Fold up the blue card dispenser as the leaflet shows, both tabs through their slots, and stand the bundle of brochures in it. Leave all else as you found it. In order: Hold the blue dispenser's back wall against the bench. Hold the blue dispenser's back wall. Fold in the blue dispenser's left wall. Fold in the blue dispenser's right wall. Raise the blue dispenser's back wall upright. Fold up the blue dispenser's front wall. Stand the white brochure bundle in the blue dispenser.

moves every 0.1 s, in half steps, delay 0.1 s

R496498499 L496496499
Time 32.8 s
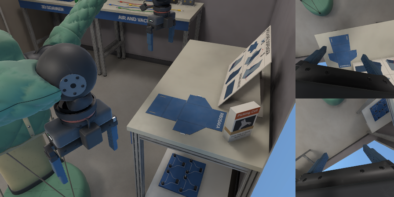C536 R471600327500600500572500570110e355561280 L513600475500600500572500570110e445554582

L496496499
hold
L498498502
Re512498500 Le513494496
hold
Re511496498 Le515488496
Re511496498 Le515490496
Re511492498 Le515486496
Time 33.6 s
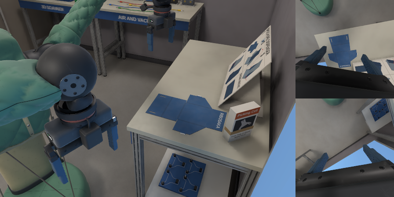C536 R471600327500600500572500570110e355560280 L514600476500600500572500570110e446552582

R496500501e511494498 Le515488496
Re511492498 L496498499e517484497
Re513490496 L496498499e517482497
Re513488496 Le517480497
R498498500e511488496 Le517478497
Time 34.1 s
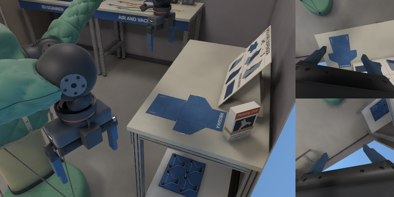C536 R471600327500600500572500570110e355556279 L514601475500600500572500570110e446547583

Re511486496 Le517476497
Re511486496 Le519476497
Re511484496 Le519474497
Re511484496 Le519472495
Re513484496 Le519472495
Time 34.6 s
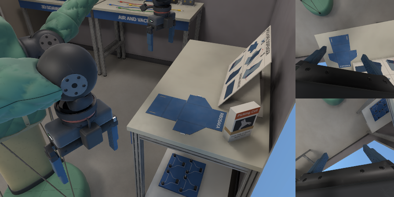C536 R471600327500600500572500569110e355551277 L514601475500600500572500570110e447540584

Re513484496 Le519470495
Re513482496 Le521470495
Re513482496 Le521470495
Re513484496 Le521472495
Re513486496 Le523472494
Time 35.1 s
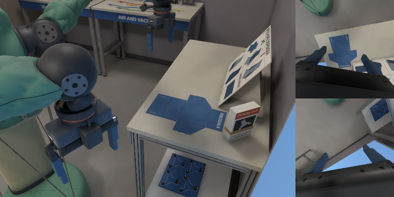C536 R471600327500600500572500570110e356545275 L513601475500600500572500570110e449532584

Re513484496 Le523470494
Re513482496 Le523470494
Re512482498 Le525472494
Re514482498 Le526470492
Re514484498 Le526470492
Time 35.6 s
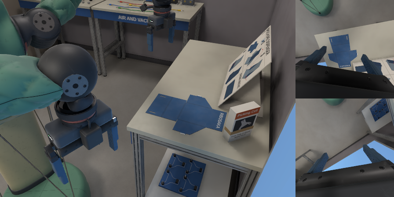C536 R471600327500600500572500569110e356540274 L514601475500600500572500570110e451522584

Re514484498 Le526472492
Re514484498 Le526474492
Re514484498 Le526476492
Re514484498 Le528476493
Re514484498 Le530474491
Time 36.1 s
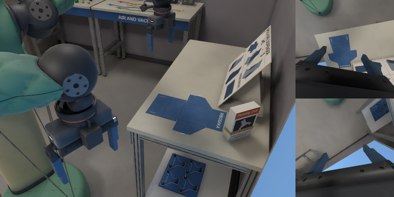C536 R471600327500600500572500570110e357534273 L514601475500600500572500570110e454513583

Re514482498 Le530472491
Re514482500 Le530474491
Re514484500 Le530476491
Re514484500 Le530478491
Re514484500 Le530478491
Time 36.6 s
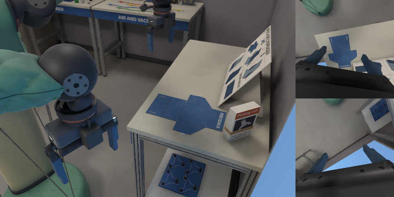C536 R471600327500600500572500570110e358528272 L514601475500600500572500570110e457504582

Re514484500 Le530480491
Re516486501 Le530482491
Re516486501 Le530484491
Re516486503 Le530482491
Re514486502 Le530484491
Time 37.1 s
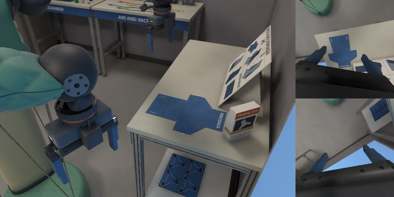C536 R471600327500600500572500570110e360523271 L514601475500600500572500570110e461496580

Re514486502 Le530486491
Re516486503 Le530488491
Re516488503 Le530490493
Re514492502 L498494502e526494492
R496496499e513494504 Le523498494
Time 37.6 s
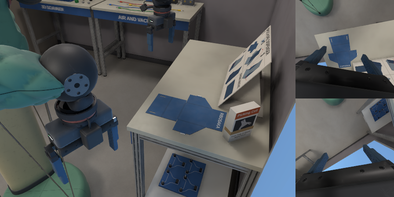C536 R471600327500600500572500570110e361517271 L514601475500600500572500570110e466489579

Re513496504 Le521502493
Re513496504 Le521502493
Re513498504 Le521504493
hold
Re511500504 Le517508495
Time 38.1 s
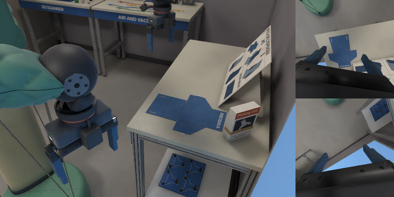C536 R471600327500600500572500570110e362515271 L514600475500600500572500570110e468486578

R496494501
L496494499
hold
R498496500
hold
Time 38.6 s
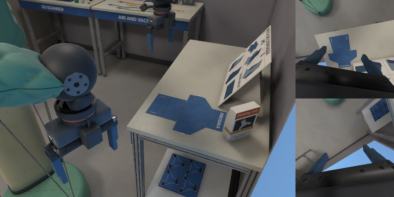C536 R471600327500600500572500570110e362514271 L514600475500600500572500570110e469485578

hold
hold
B501499503
B504495512
B508490524
B513485536
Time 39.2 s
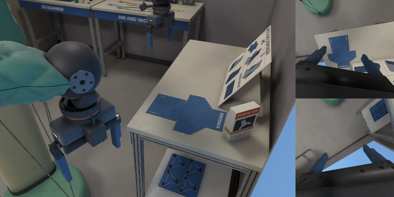C536 R474599329500600500570500571110e364514270 L513600478500600500570500571110e467485579

B517481547
R496498497 B520477558
B523474567
B526472572
B528470576
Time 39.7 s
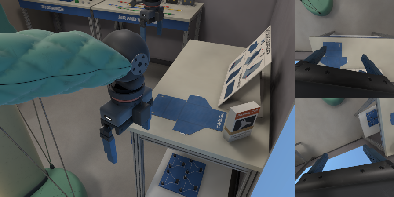C536 R494600343500600500555500584110e395514264 L503600497500600500555500584110e440485587

B528469579
B529469581
B529469580
B527470575
B525472571
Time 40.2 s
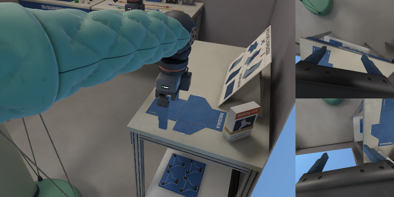C536 R517600371500600500529500596110e445514267 L482600520500600500529500596110e397485589

B523474565
B519478555
B515482544
B511487532
B508492522
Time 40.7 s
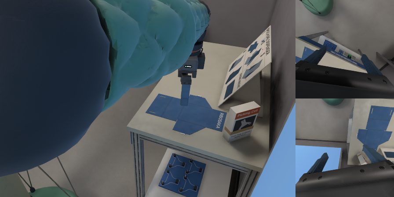C536 R528600393500600500509500600110e480514278 L464600533500600500509500600110e364485582

hold
hold
hold
hold
hold
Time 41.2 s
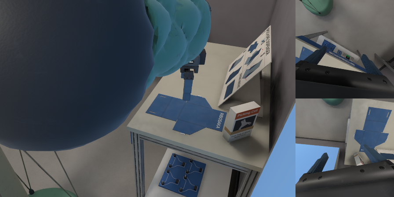C536 R529599397500600500507500600110e486514281 L461600535500600500507500600110e359485581

hold
hold
hold
hold
R498498500500502500500 L499498496500502500494
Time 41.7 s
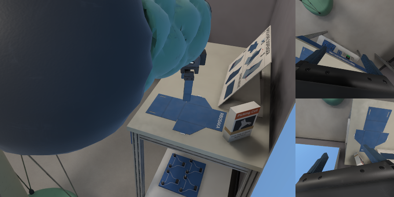C536 R529600396500600500507500600110e486514281 L462600535500600500507500600110e359485581

R505506507500514500500 L509504483503510496500
R515514517500526500500 L521510469503522492486
R522520526500532500500 L532516457506530491500
R522522528500536500500 L537520451506536491492
R522522526500538500500 L537522447506538489500
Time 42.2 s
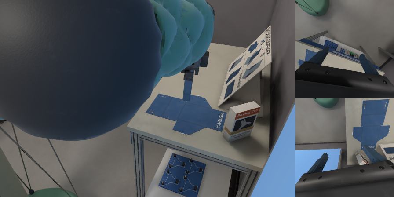C536 R533603401499600500525500597110e488516285 L467603528505600502523497597088e364491583

R522520526500538500497 L537520447506538489492
R520518526500536500500 L535518447508536489500
R520518526500536500500 L537518447508536489492
R522520526500536500500e516516551 L538520446506536489500
R522522528500536500500e515518553 L537520447506536489492
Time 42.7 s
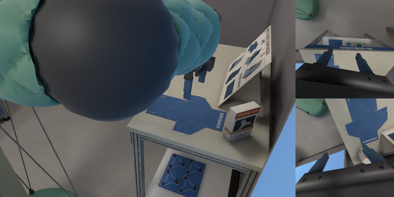C536 R540609408498600500556501583107e492520294 L478610515515599505554488583072e376509587

R524520528500536500500 L537520447506538489500
R522520528500538500500 L537520447506538489492
R522518526500538498500 L538520446506536487500
R522520526500536498497 L538520446506536487492
R522522526500536500500 L538520444506538489500
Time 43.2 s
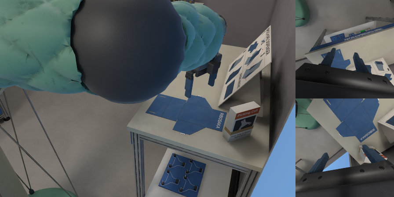C536 R546616416498600500581502559107e494523305 L488616502526596503576477560048e387530588

R522520528500536500500 L538518446506536489492
R524520528500538500500 L540520444506538489500
R524520528500538500500 L538520446506538489492
R522522526500536500500 L538520446506536489500
R520520526500536500500 L536518445506536489492
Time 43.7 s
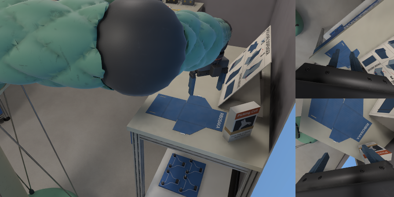C536 R553622424497600500596503529104e496529315 L499622488535594498589467530032e397552584

R522520526500538498500 L536518443506538487500
R522520526500536498497 L538518446506536487492
R522522528500538500500 L538520444508536489500e546560469
R524524528500538500500 L538522442508538489493
R524528526500536500500 L538524444506538489500
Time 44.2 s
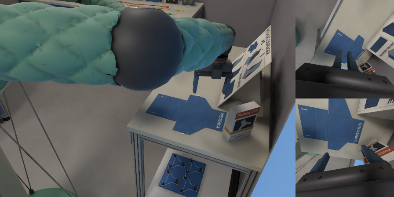C536 R559628431497600501600504495101e497534326 L510628474542590491590458497008e407568578

R526534527500536500500 L540532444506538489492
R528548525500536500500 L542544444506534489500
R529560521498534498500 L544558447504530490500
R527576511498526498500 L540574456503522492500
R522580502500514498500 L536580470
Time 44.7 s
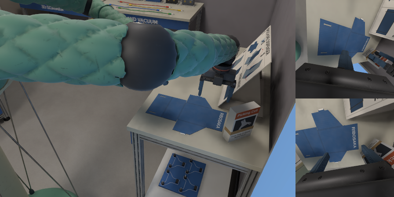C536 R567642438497600501593503464101e496543339 L521640460545587481581451468000e417582569

R517580495 L528582480500504498500
R514574490500502498500 L523576486
R510558491 L516560491
R505538495 L512538492
R501516496 L507516497
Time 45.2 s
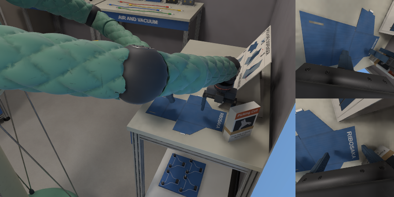C536 R572661437497600501592503460101e493557348 L528660456546587480580450466000e420594561

hold
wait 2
R498496498
hold
L496496497
L496494497
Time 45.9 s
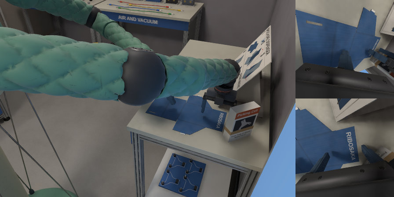C536 R572662437497600501592503460101e493559349 L529661456546587480579450466000e421595560

L496494497
hold
hold
R497510495 L503512494
R495522495 L506528491
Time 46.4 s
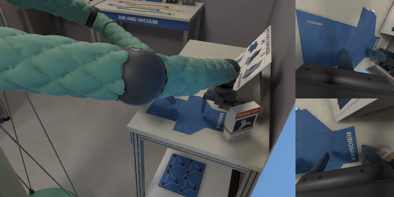C536 R572662437497600501592503460101e493559349 L529661456546587480579450466000e421595560

R492528497500498502500 L505528493
R494524499 L500518498
R490514500 L498510500
R486508502502500500500 L496508497
R481506503
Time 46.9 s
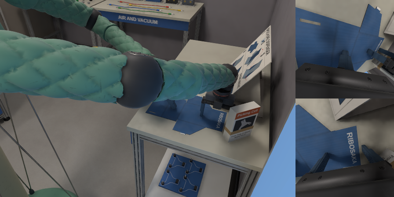C536 R571668437498600501592502461103e492562351 L530666455546586480579450466000e421598558

R477502504502500502497
R479486505498500500500
R485466504497502493500e505478509
R485446506494500489500
R483436507492500485500
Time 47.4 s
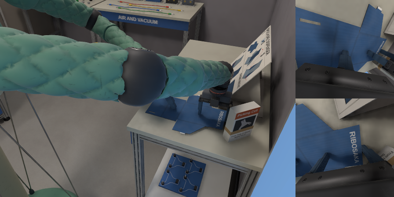C536 R569664438503600499592497460102e493559348 L530666455546587480579450466000e421598558

R478438508493500483500
R474442510495500483500
R474450510494498487500
R478464508495498491500
R494492501503500507500
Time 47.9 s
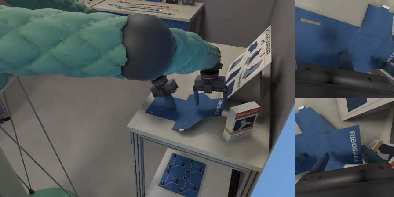C536 R565650439518598492590480462101e496542344 L530666455546587480580450466000e421598558

R511520494508500522500
R520538487513500531500
R522540488513500529500
R523544486514500527500
R518546489510500522500
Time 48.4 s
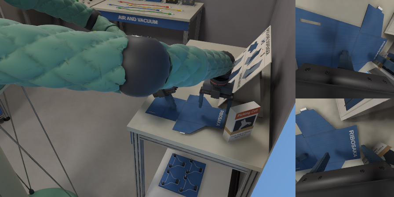C536 R569657438499600500592501461100e495552346 L530666455546587480579450466000e421598558

R510542490506500513500
R501528496503500505500
R499512496
R497502495
hold
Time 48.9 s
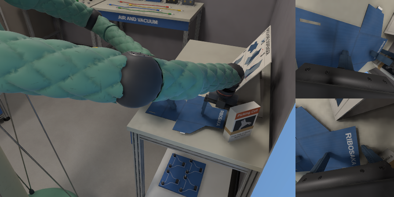C536 R572665437490599504591511461100e492563352 L530666455546586480579450466000e421598558

hold
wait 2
R496494497
R496492497
hold
hold
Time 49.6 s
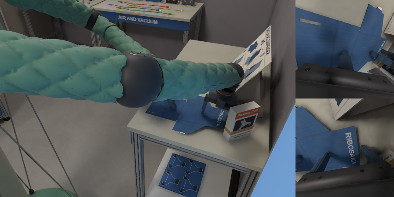C536 R572665437490599504591511461100e492562351 L530666455546586480579450466000e421598558

hold
R488498502
R481498505
R481498503
R486494502
R489478502
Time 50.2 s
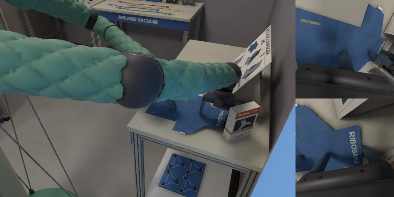C536 R569665437490599504591511461100e492562350 L530666455546586480579450466000e421598558

R487458504502500502500
R481436507503500507500
R474422508504500513500
R467414513508498515500
R461416516508498515500
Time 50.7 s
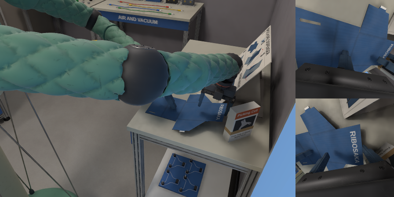C536 R567653438487599505591514461101e494555345 L530666455546587480579450466000e421598558

R456422519508500515500
R454430521508500515500
R452438520506498513500
R448448520504500511500e503486509
R437460524501500504500
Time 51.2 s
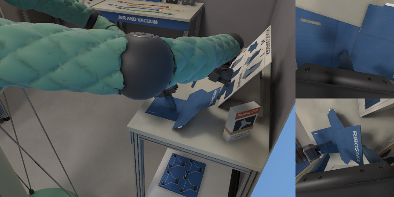C536 R557635443476596511589526462100e496547339 L530666455546586480579450466000e421598558

R431470527499500496500
R424482530495500491500
R435494525494500487460
R463506512493500483460
R494516499491498480460
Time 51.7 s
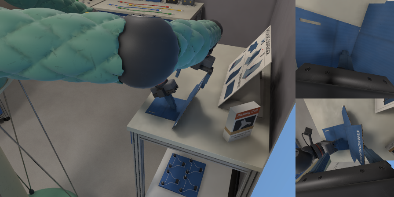C536 R541627450482598508590520461101e497538335 L530666455546586480579450466000e421598558

R503504496491500480460
R488496502493500483460
R483494503496500489460
R492494501499500496460
hold
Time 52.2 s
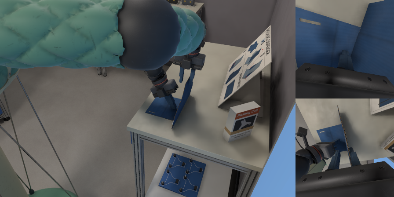C536 R539629451497600502592504461021e497532337 L530666455546586480579450466000e421598558

hold
hold
hold
hold
L495496503
R496500497 L492484513500500498500
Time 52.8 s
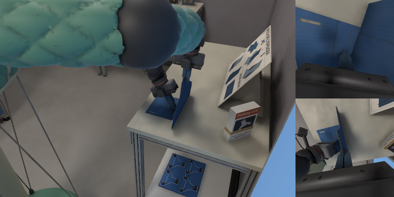C536 R539629451497600502592503460001e497532337 L530666455546586480579450466000e421598558

L487460528499500494500
R496500497 L489436541497500491500
L513424553497500491500
L543428556497500493500
L567432558497500495500
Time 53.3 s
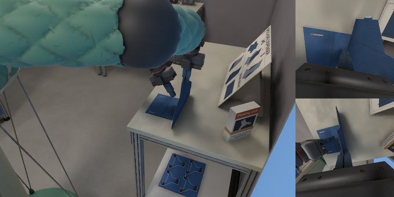C536 R539629451497600502592503461001e497532337 L531654465551583479576445467000e417589565

L576438555497500495500
L582442554
L577458546499500496500
L571492526
L556530503
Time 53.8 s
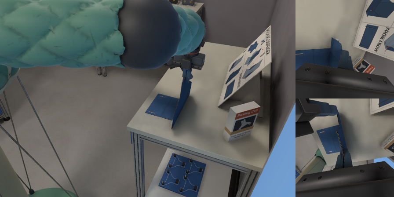C536 R539629450497600502592504461001e497532337 L551641479554581477575442468000e421581568

L536550494
L509548497
L468536511
L434516521
L411510513
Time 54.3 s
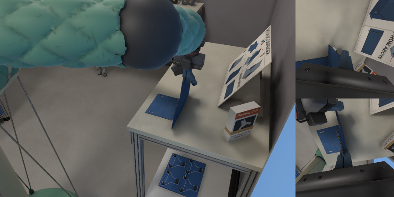C536 R539629451497600502592504461001e497532337 L554651480554581477574441468000e423586564

L406512492
L415508465
L426504447500500500500
L443502428497500493500
L465500419494500487500
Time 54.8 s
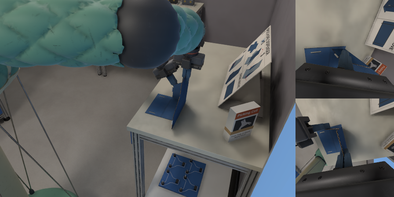C536 R539629451497600502592503461001e497532337 L533653474555580477574441468000e412582570

L492498415493500483500
L514496419492502478500
L525496437493502483500
L523498461495500491500
L513496482
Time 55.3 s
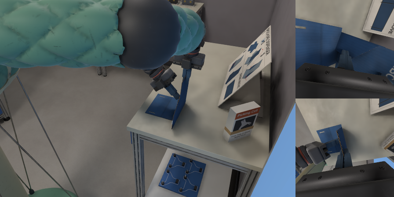C536 R539629450497600502592504461001e497532337 L535654455566570472564429472000e413596563

L503496494
hold
R496500501500500500500
hold
hold
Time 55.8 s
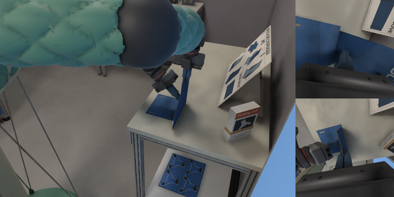C536 R539629450497600501592503461001e497532337 L536654455566570472564428472000e414598561

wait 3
L496496497
L482496511502500502500
L464490520503500507500
L444468507503500509500
L431446476504500511500
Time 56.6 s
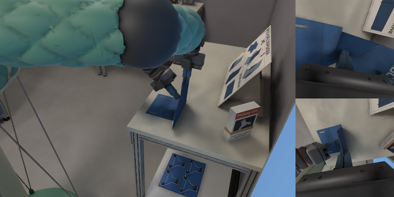C536 R539629450497600501592503461001e497532337 L533653457565571473565430472000e412595564

L441440441506500511500
L462446414506502511500
L489462399504502511500
L508472392503500509500
L518478395503500507500
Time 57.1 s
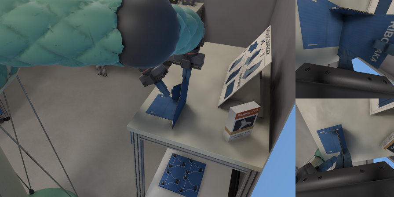C536 R539629451497600501592503461001e497532337 L521641442558578475571437469000e420598559

L516480403503500505500
L512484427501500504500
L506488454
L501494480
hold
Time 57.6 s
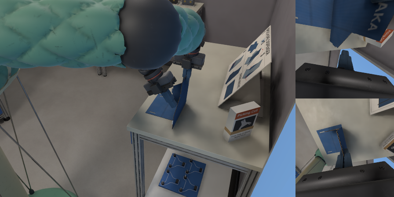C536 R539629451497600501592503461001e497532338 L526637421554581477574441468000e434608542

hold
R496500497
L498498498
L503504494
L509516493
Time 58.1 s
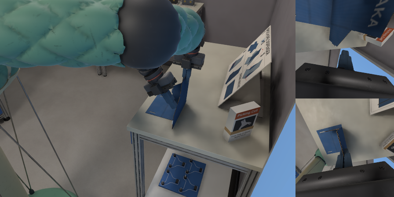C536 R539629451497600501592503461001e497532337 L526637420554581476574441468000e435609541

L522534490
L529548487502498500500
L524556488
L507550495
L470534511
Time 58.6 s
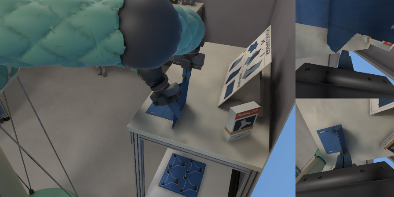C536 R539629451497600502592503461001e497532337 L532649418554581478575442468000e436612537

L436516530
L428512553
L442512569
L464508579
L486504585498500500500
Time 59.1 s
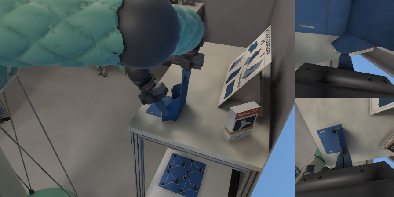C536 R538629451498600501592503461001e497532338 L519653429554581477574441468000e425610547

L510500585497500493500
L533496579496500487500
L555496560493500481500
L568496540492500478500
L560496518493500483500
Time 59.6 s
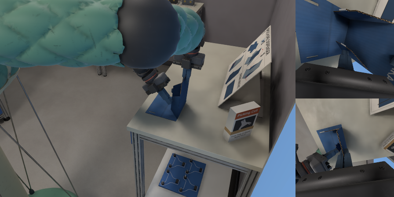C536 R539629451497600501592503461001e497532337 L527654449562574474568433471000e415599560

L542496505
L520496499
L505496497498500498500
hold
hold
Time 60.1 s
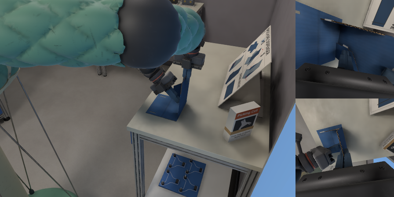C536 R539629451497600501592503461001e497532337 L534654450566569472564428473000e415599560

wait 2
L500496498
hold
L496496499
L490496498502498500500
L469494501504498503500
L442492504503500507500
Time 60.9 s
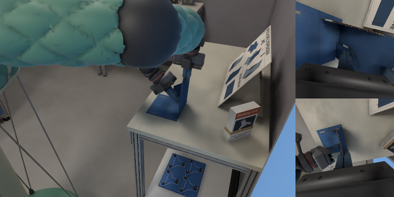C536 R539629451498600501592503461001e497531337 L534654450566570472564428473000e415599560

L418482519
L404476530500500502514
L393486531500500500500
R494500499500500500500 L392504524500500500529
R486502502496500489500 L391518520
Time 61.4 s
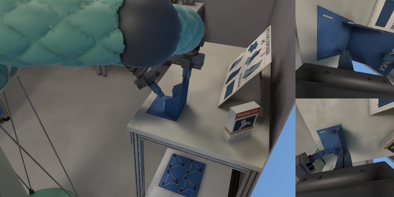C536 R539629451498600501592503461001e497531337 L513650456564572473566430472001e403589570

R475500506490500478500 L398522517500500500512
R463494512487500469500 L417518512
R457490515485500467500 L442512508
R450490518484500465500 L467508503
R453494516484500463500 L486502500
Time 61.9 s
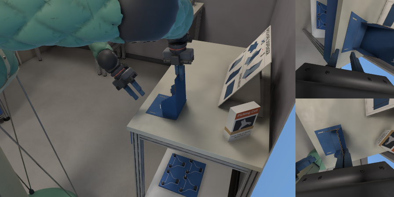C536 R532627453517598493590482461002e497522344 L490655460564572473566430473035e390581577

R452498518484498463500
R455500517486498465500e487490577
R459502513487500469500e491514555 L498498498
R470502507490500478500e495526542
R494500497499500496500e501520508
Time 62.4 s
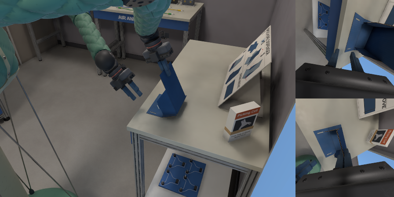C536 R520626458544588481581452465002e494514358 L488656460564572473566430473035e390581577

R520498487506500513500e506522475 L501498496502500502500
R538498478512500526500 L508506491505500507500
R544500477515500531500 L520508487508500514500
R544506477515500533500 L533514485509500520500
R544510479515500533500 L539520484510500526500
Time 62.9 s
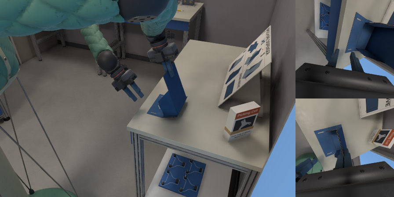C536 R526626456533593486586464463001e496519349 L491657459561576475570435471035e393584575

R542514481515500533500 L538520482511500528500
R540516480513500531500 L536518482512500526500
R533514483513500531500 L529514487510500522500
R523512486512500526500 L518508489508500515500
R512504492506500515500 L507502493
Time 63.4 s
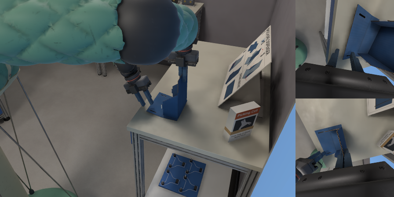C536 R537629452504600499592496461001e497532338 L501663455542589483582454466035e407593567

hold
L496498499500500500500
hold
R496502497 L500498498
R494502499499500496500 L507500495e508500489
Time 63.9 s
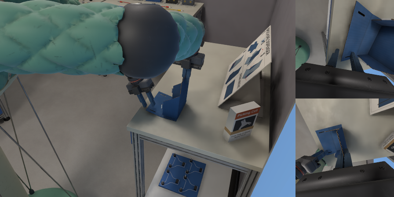C536 R539629451498600501592503460001e497535336 L502663455539591484584458465035e409594566

R490504500495500491500 L515500492500502500500
R488504502494500489500 L518492489498502498500
R488504502494498489500 L518484489497500493500
L520466491496500489500
R494508499 L524456490494500485500
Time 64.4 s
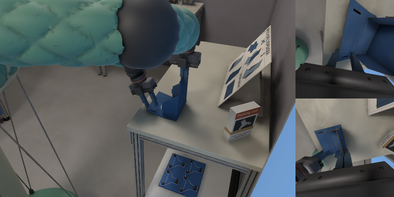C536 R537629451504600499592496461002e497532338 L505662453540590482583456465036e411595564

L531454487495500483500
L535456484495500483500
L538462482494500487500
R494508497498502498500 L536470482495500491500
L529480485
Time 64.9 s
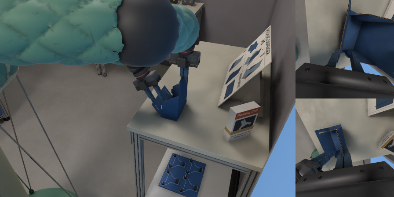C536 R537629452505600498592495461002e497531338 L513652450551583479577445467035e412594564

R494508497498500498500 L520486487
L516490489
L514492490
L514494492
L512496492
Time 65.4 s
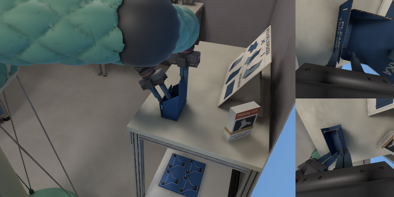C536 R537629452505600498592495461002e497531338 L519650447552582478576443468035e416597561

L507496495
hold
hold
R499508496500500502521 L489480502
R501506494503500507540 L480464509
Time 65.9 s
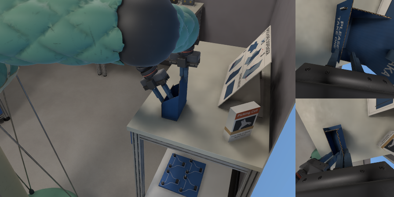C536 R537629452505600498592495461002e497531338 L521649447552582478576443468036e418597560

R501506494503500507540 L470450521
R500492498500502502520 L467446537500500498503
R496474499 L476456567
R496456499500500498500 L491474592
R501436494500502498500 L501484604
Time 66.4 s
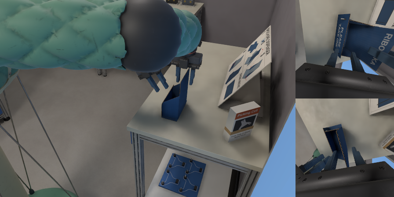C536 R538629451501600499592499461045e497532337 L515639455553582478575443468038e412586569

R511428486500506500505 L505488604500500500503
R534444469500516500500 L505488602
R559470449502526500505 L505488604
R572494437502534502500 L505488604
R576504436500536502505 L507488605
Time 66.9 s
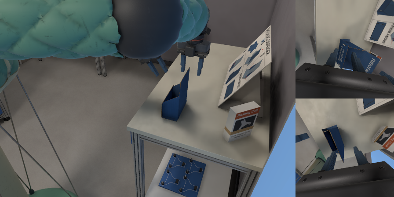C536 R544616446502600500587498451055e497526332 L516636483553582478575442468041e400562581

R575508438500536500500 L504488598
R575508438500536498505 L501490587500500500503
R576508436500536500500 L499490565
R573508437500534500505 L498492538
R576510436500536500500 L499494518
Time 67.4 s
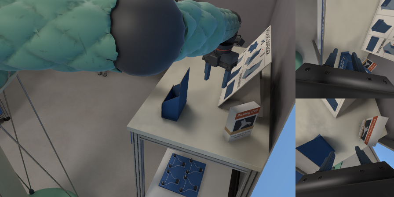C536 R565618430500600500567500426065e497529326 L518634506553582478575443468044e391543586

R573510437500534498504
R569508441500532498500 L498498498
R560506447500528500500
R543504461500522500500
R524500476500514498500
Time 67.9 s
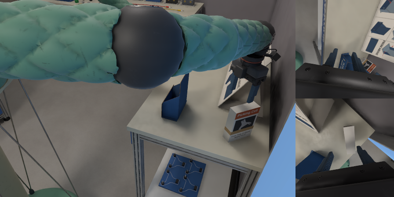C536 R584621415499600500542500409074e497534326 L518634509553582478575443468044e390541587

R510498488
hold
R498498498500500500500
hold
hold
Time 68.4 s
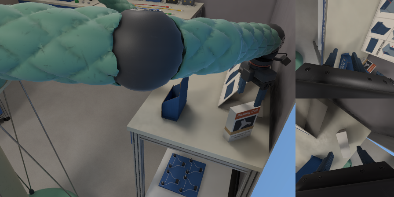C536 R588622412500600500536500407074e497535327 L518634509553582478575443468044e390541587

R496516499
R494536499500500500494
R494554499
R496558497500498498493
R494552499
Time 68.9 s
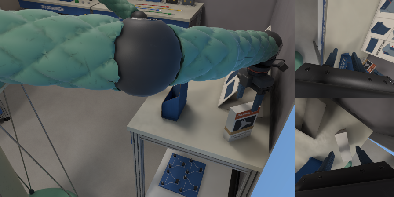C536 R588628412499600500536500407068e497539328 L518634509553582478575443468044e391541587

R494534499
R496514499
R496504497
hold
R497496495500500500460
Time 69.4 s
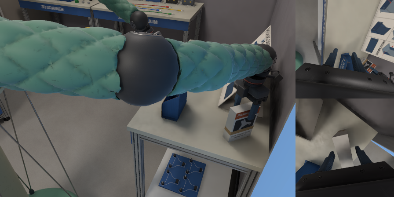C536 R587637412500600500537500407065e496544330 L518634509553582478575443468044e390541587

R496496497500500500460
R498496498500500500460
R498496498500500500460
R496496497500500500464
hold
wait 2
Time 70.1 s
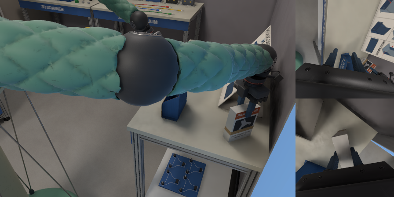C536 R587637412500600500537500407036e496544330 L518634509553582478575443468044e390541587

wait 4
R494478497e502500527
R492456499e503484521
R490426500
R487408504
R480402509500496500500
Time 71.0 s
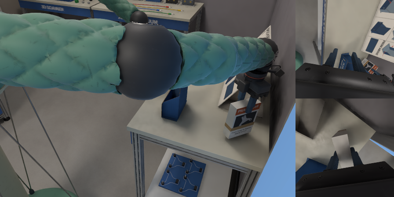C536 R587630412500600500537500407036e497538327 L518634509553582478575443468044e390541587

R471402517500488500500
R459410528500480500500
R449414538500472500500
R441418547502468500500
R437422550502466500500
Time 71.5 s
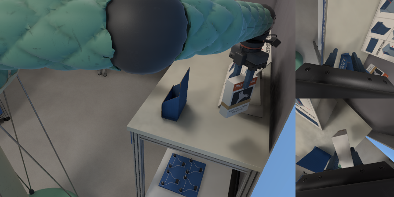C536 R578608418500600500549500413036e497524323 L518634509553582478575443468044e390541587

R434420552500464500500
R435424550500462500500
R432426551500464500500
R428430553500466500500
R422438554500468500500
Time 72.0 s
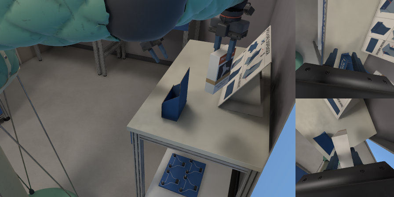C536 R562589431500600500574500433036e496513323 L518634509553582478575443468044e390541587

R418450555502472500500e498478534
R411462556502476500500
R410472554500480500500
R410484552500482500500
R408496551500484500500
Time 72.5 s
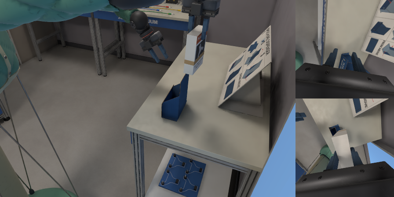C536 R541578446500600500588500452036e495505328 L518634509553582478575443468044e391541587

R417524545500488500500
R429548537500492500500
R452570522
R472582511502498500500
R486586502
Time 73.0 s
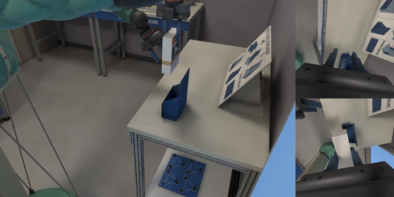C536 R522588457500600500592500461036e496509335 L518634509553582478575443468044e391542586

R490578500500498500500
R492558499
R494536499e502526527
R494512499
R496498497
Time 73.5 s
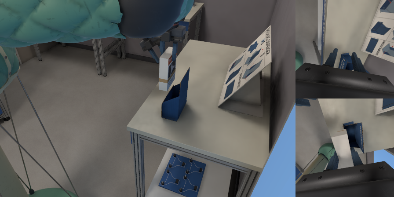C536 R520607458500600500593500462036e497519337 L518634509553582478575443468044e391541586

hold
hold
hold
hold
hold
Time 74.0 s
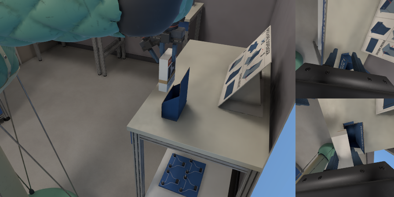C536 R520607458500600500593500462036e497519337 L518634509553582478575443468044e391542586

R498494500
hold
R498494498
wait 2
R514498490
R531504483
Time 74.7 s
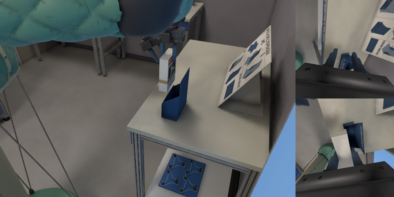C536 R520608458500600500593500462036e497519337 L518634509553582478575443468044e391541586

R538520480
R533536483
R520552489
R503562494
R496566497
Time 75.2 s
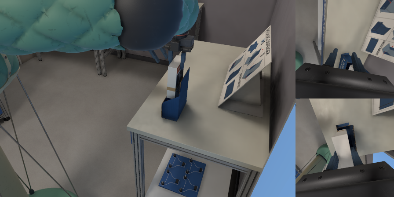C536 R529616455500600500592500462036e497525336 L518634509553582478575443468044e391542586

R494564499
R496558499
R496552497
R499534496
R497520495
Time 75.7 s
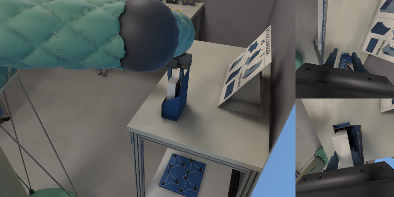C536 R528633455500600500593500462036e497535339 L518634509553582478575443468044e391541586

R496508497
hold
hold
hold
R498498498500500500511
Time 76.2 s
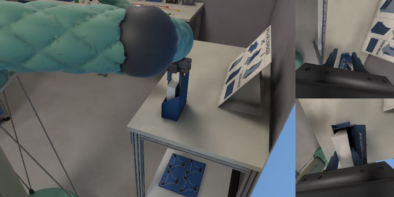C536 R528637455500600500593500462036e497537339 L518634509553582478575443468044e391541586

hold
hold
hold
R498494498
R498478498
R496460497
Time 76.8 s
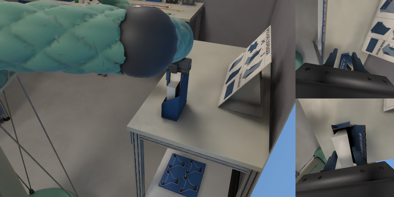C536 R528637455500600500593500462047e497537339 L518634509553582478575443468044e391542586

R496438497
R494426499500500500504
R481420505
R463424512500500500511
R445430523e498464522
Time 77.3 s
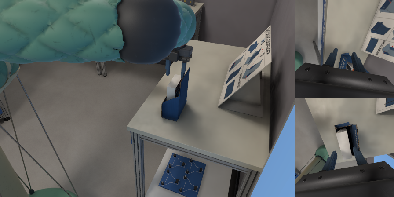C536 R527622455500600500593500462051e497529337 L518634509553582478575443468044e391541586

R433440527500500500506e498468526
R429446526e498476526
R437452522e498482526
R455464517e498492524
R468476511e498498522
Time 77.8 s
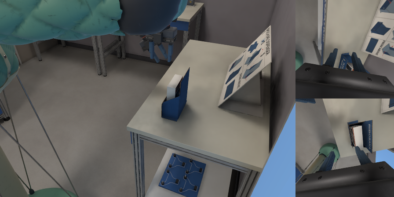C536 R512607462501600500593499462064e497518340 L518634509553582478575443468044e391541586

R483488503
R492494499500500502503
hold
hold
hold
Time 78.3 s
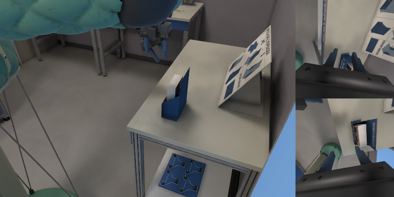C536 R508605463500600500592500462066e496517341 L518634509553582478575443468044e391542586

hold
hold
hold
hold
hold
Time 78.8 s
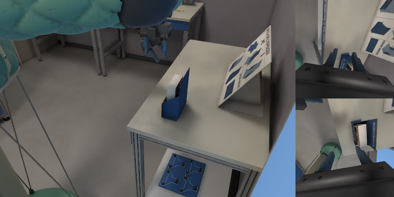C536 R508605463500600500593500462067e496517341 L518634509553582478575443468044e391542586

hold
hold
hold
hold
hold
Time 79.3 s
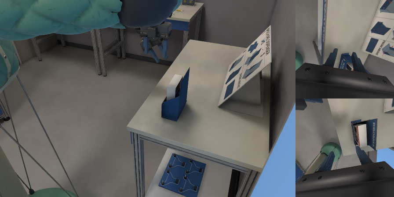C536 R508605463500600500593500462067e496517341 L518634509553582478575443468044e391542586

done
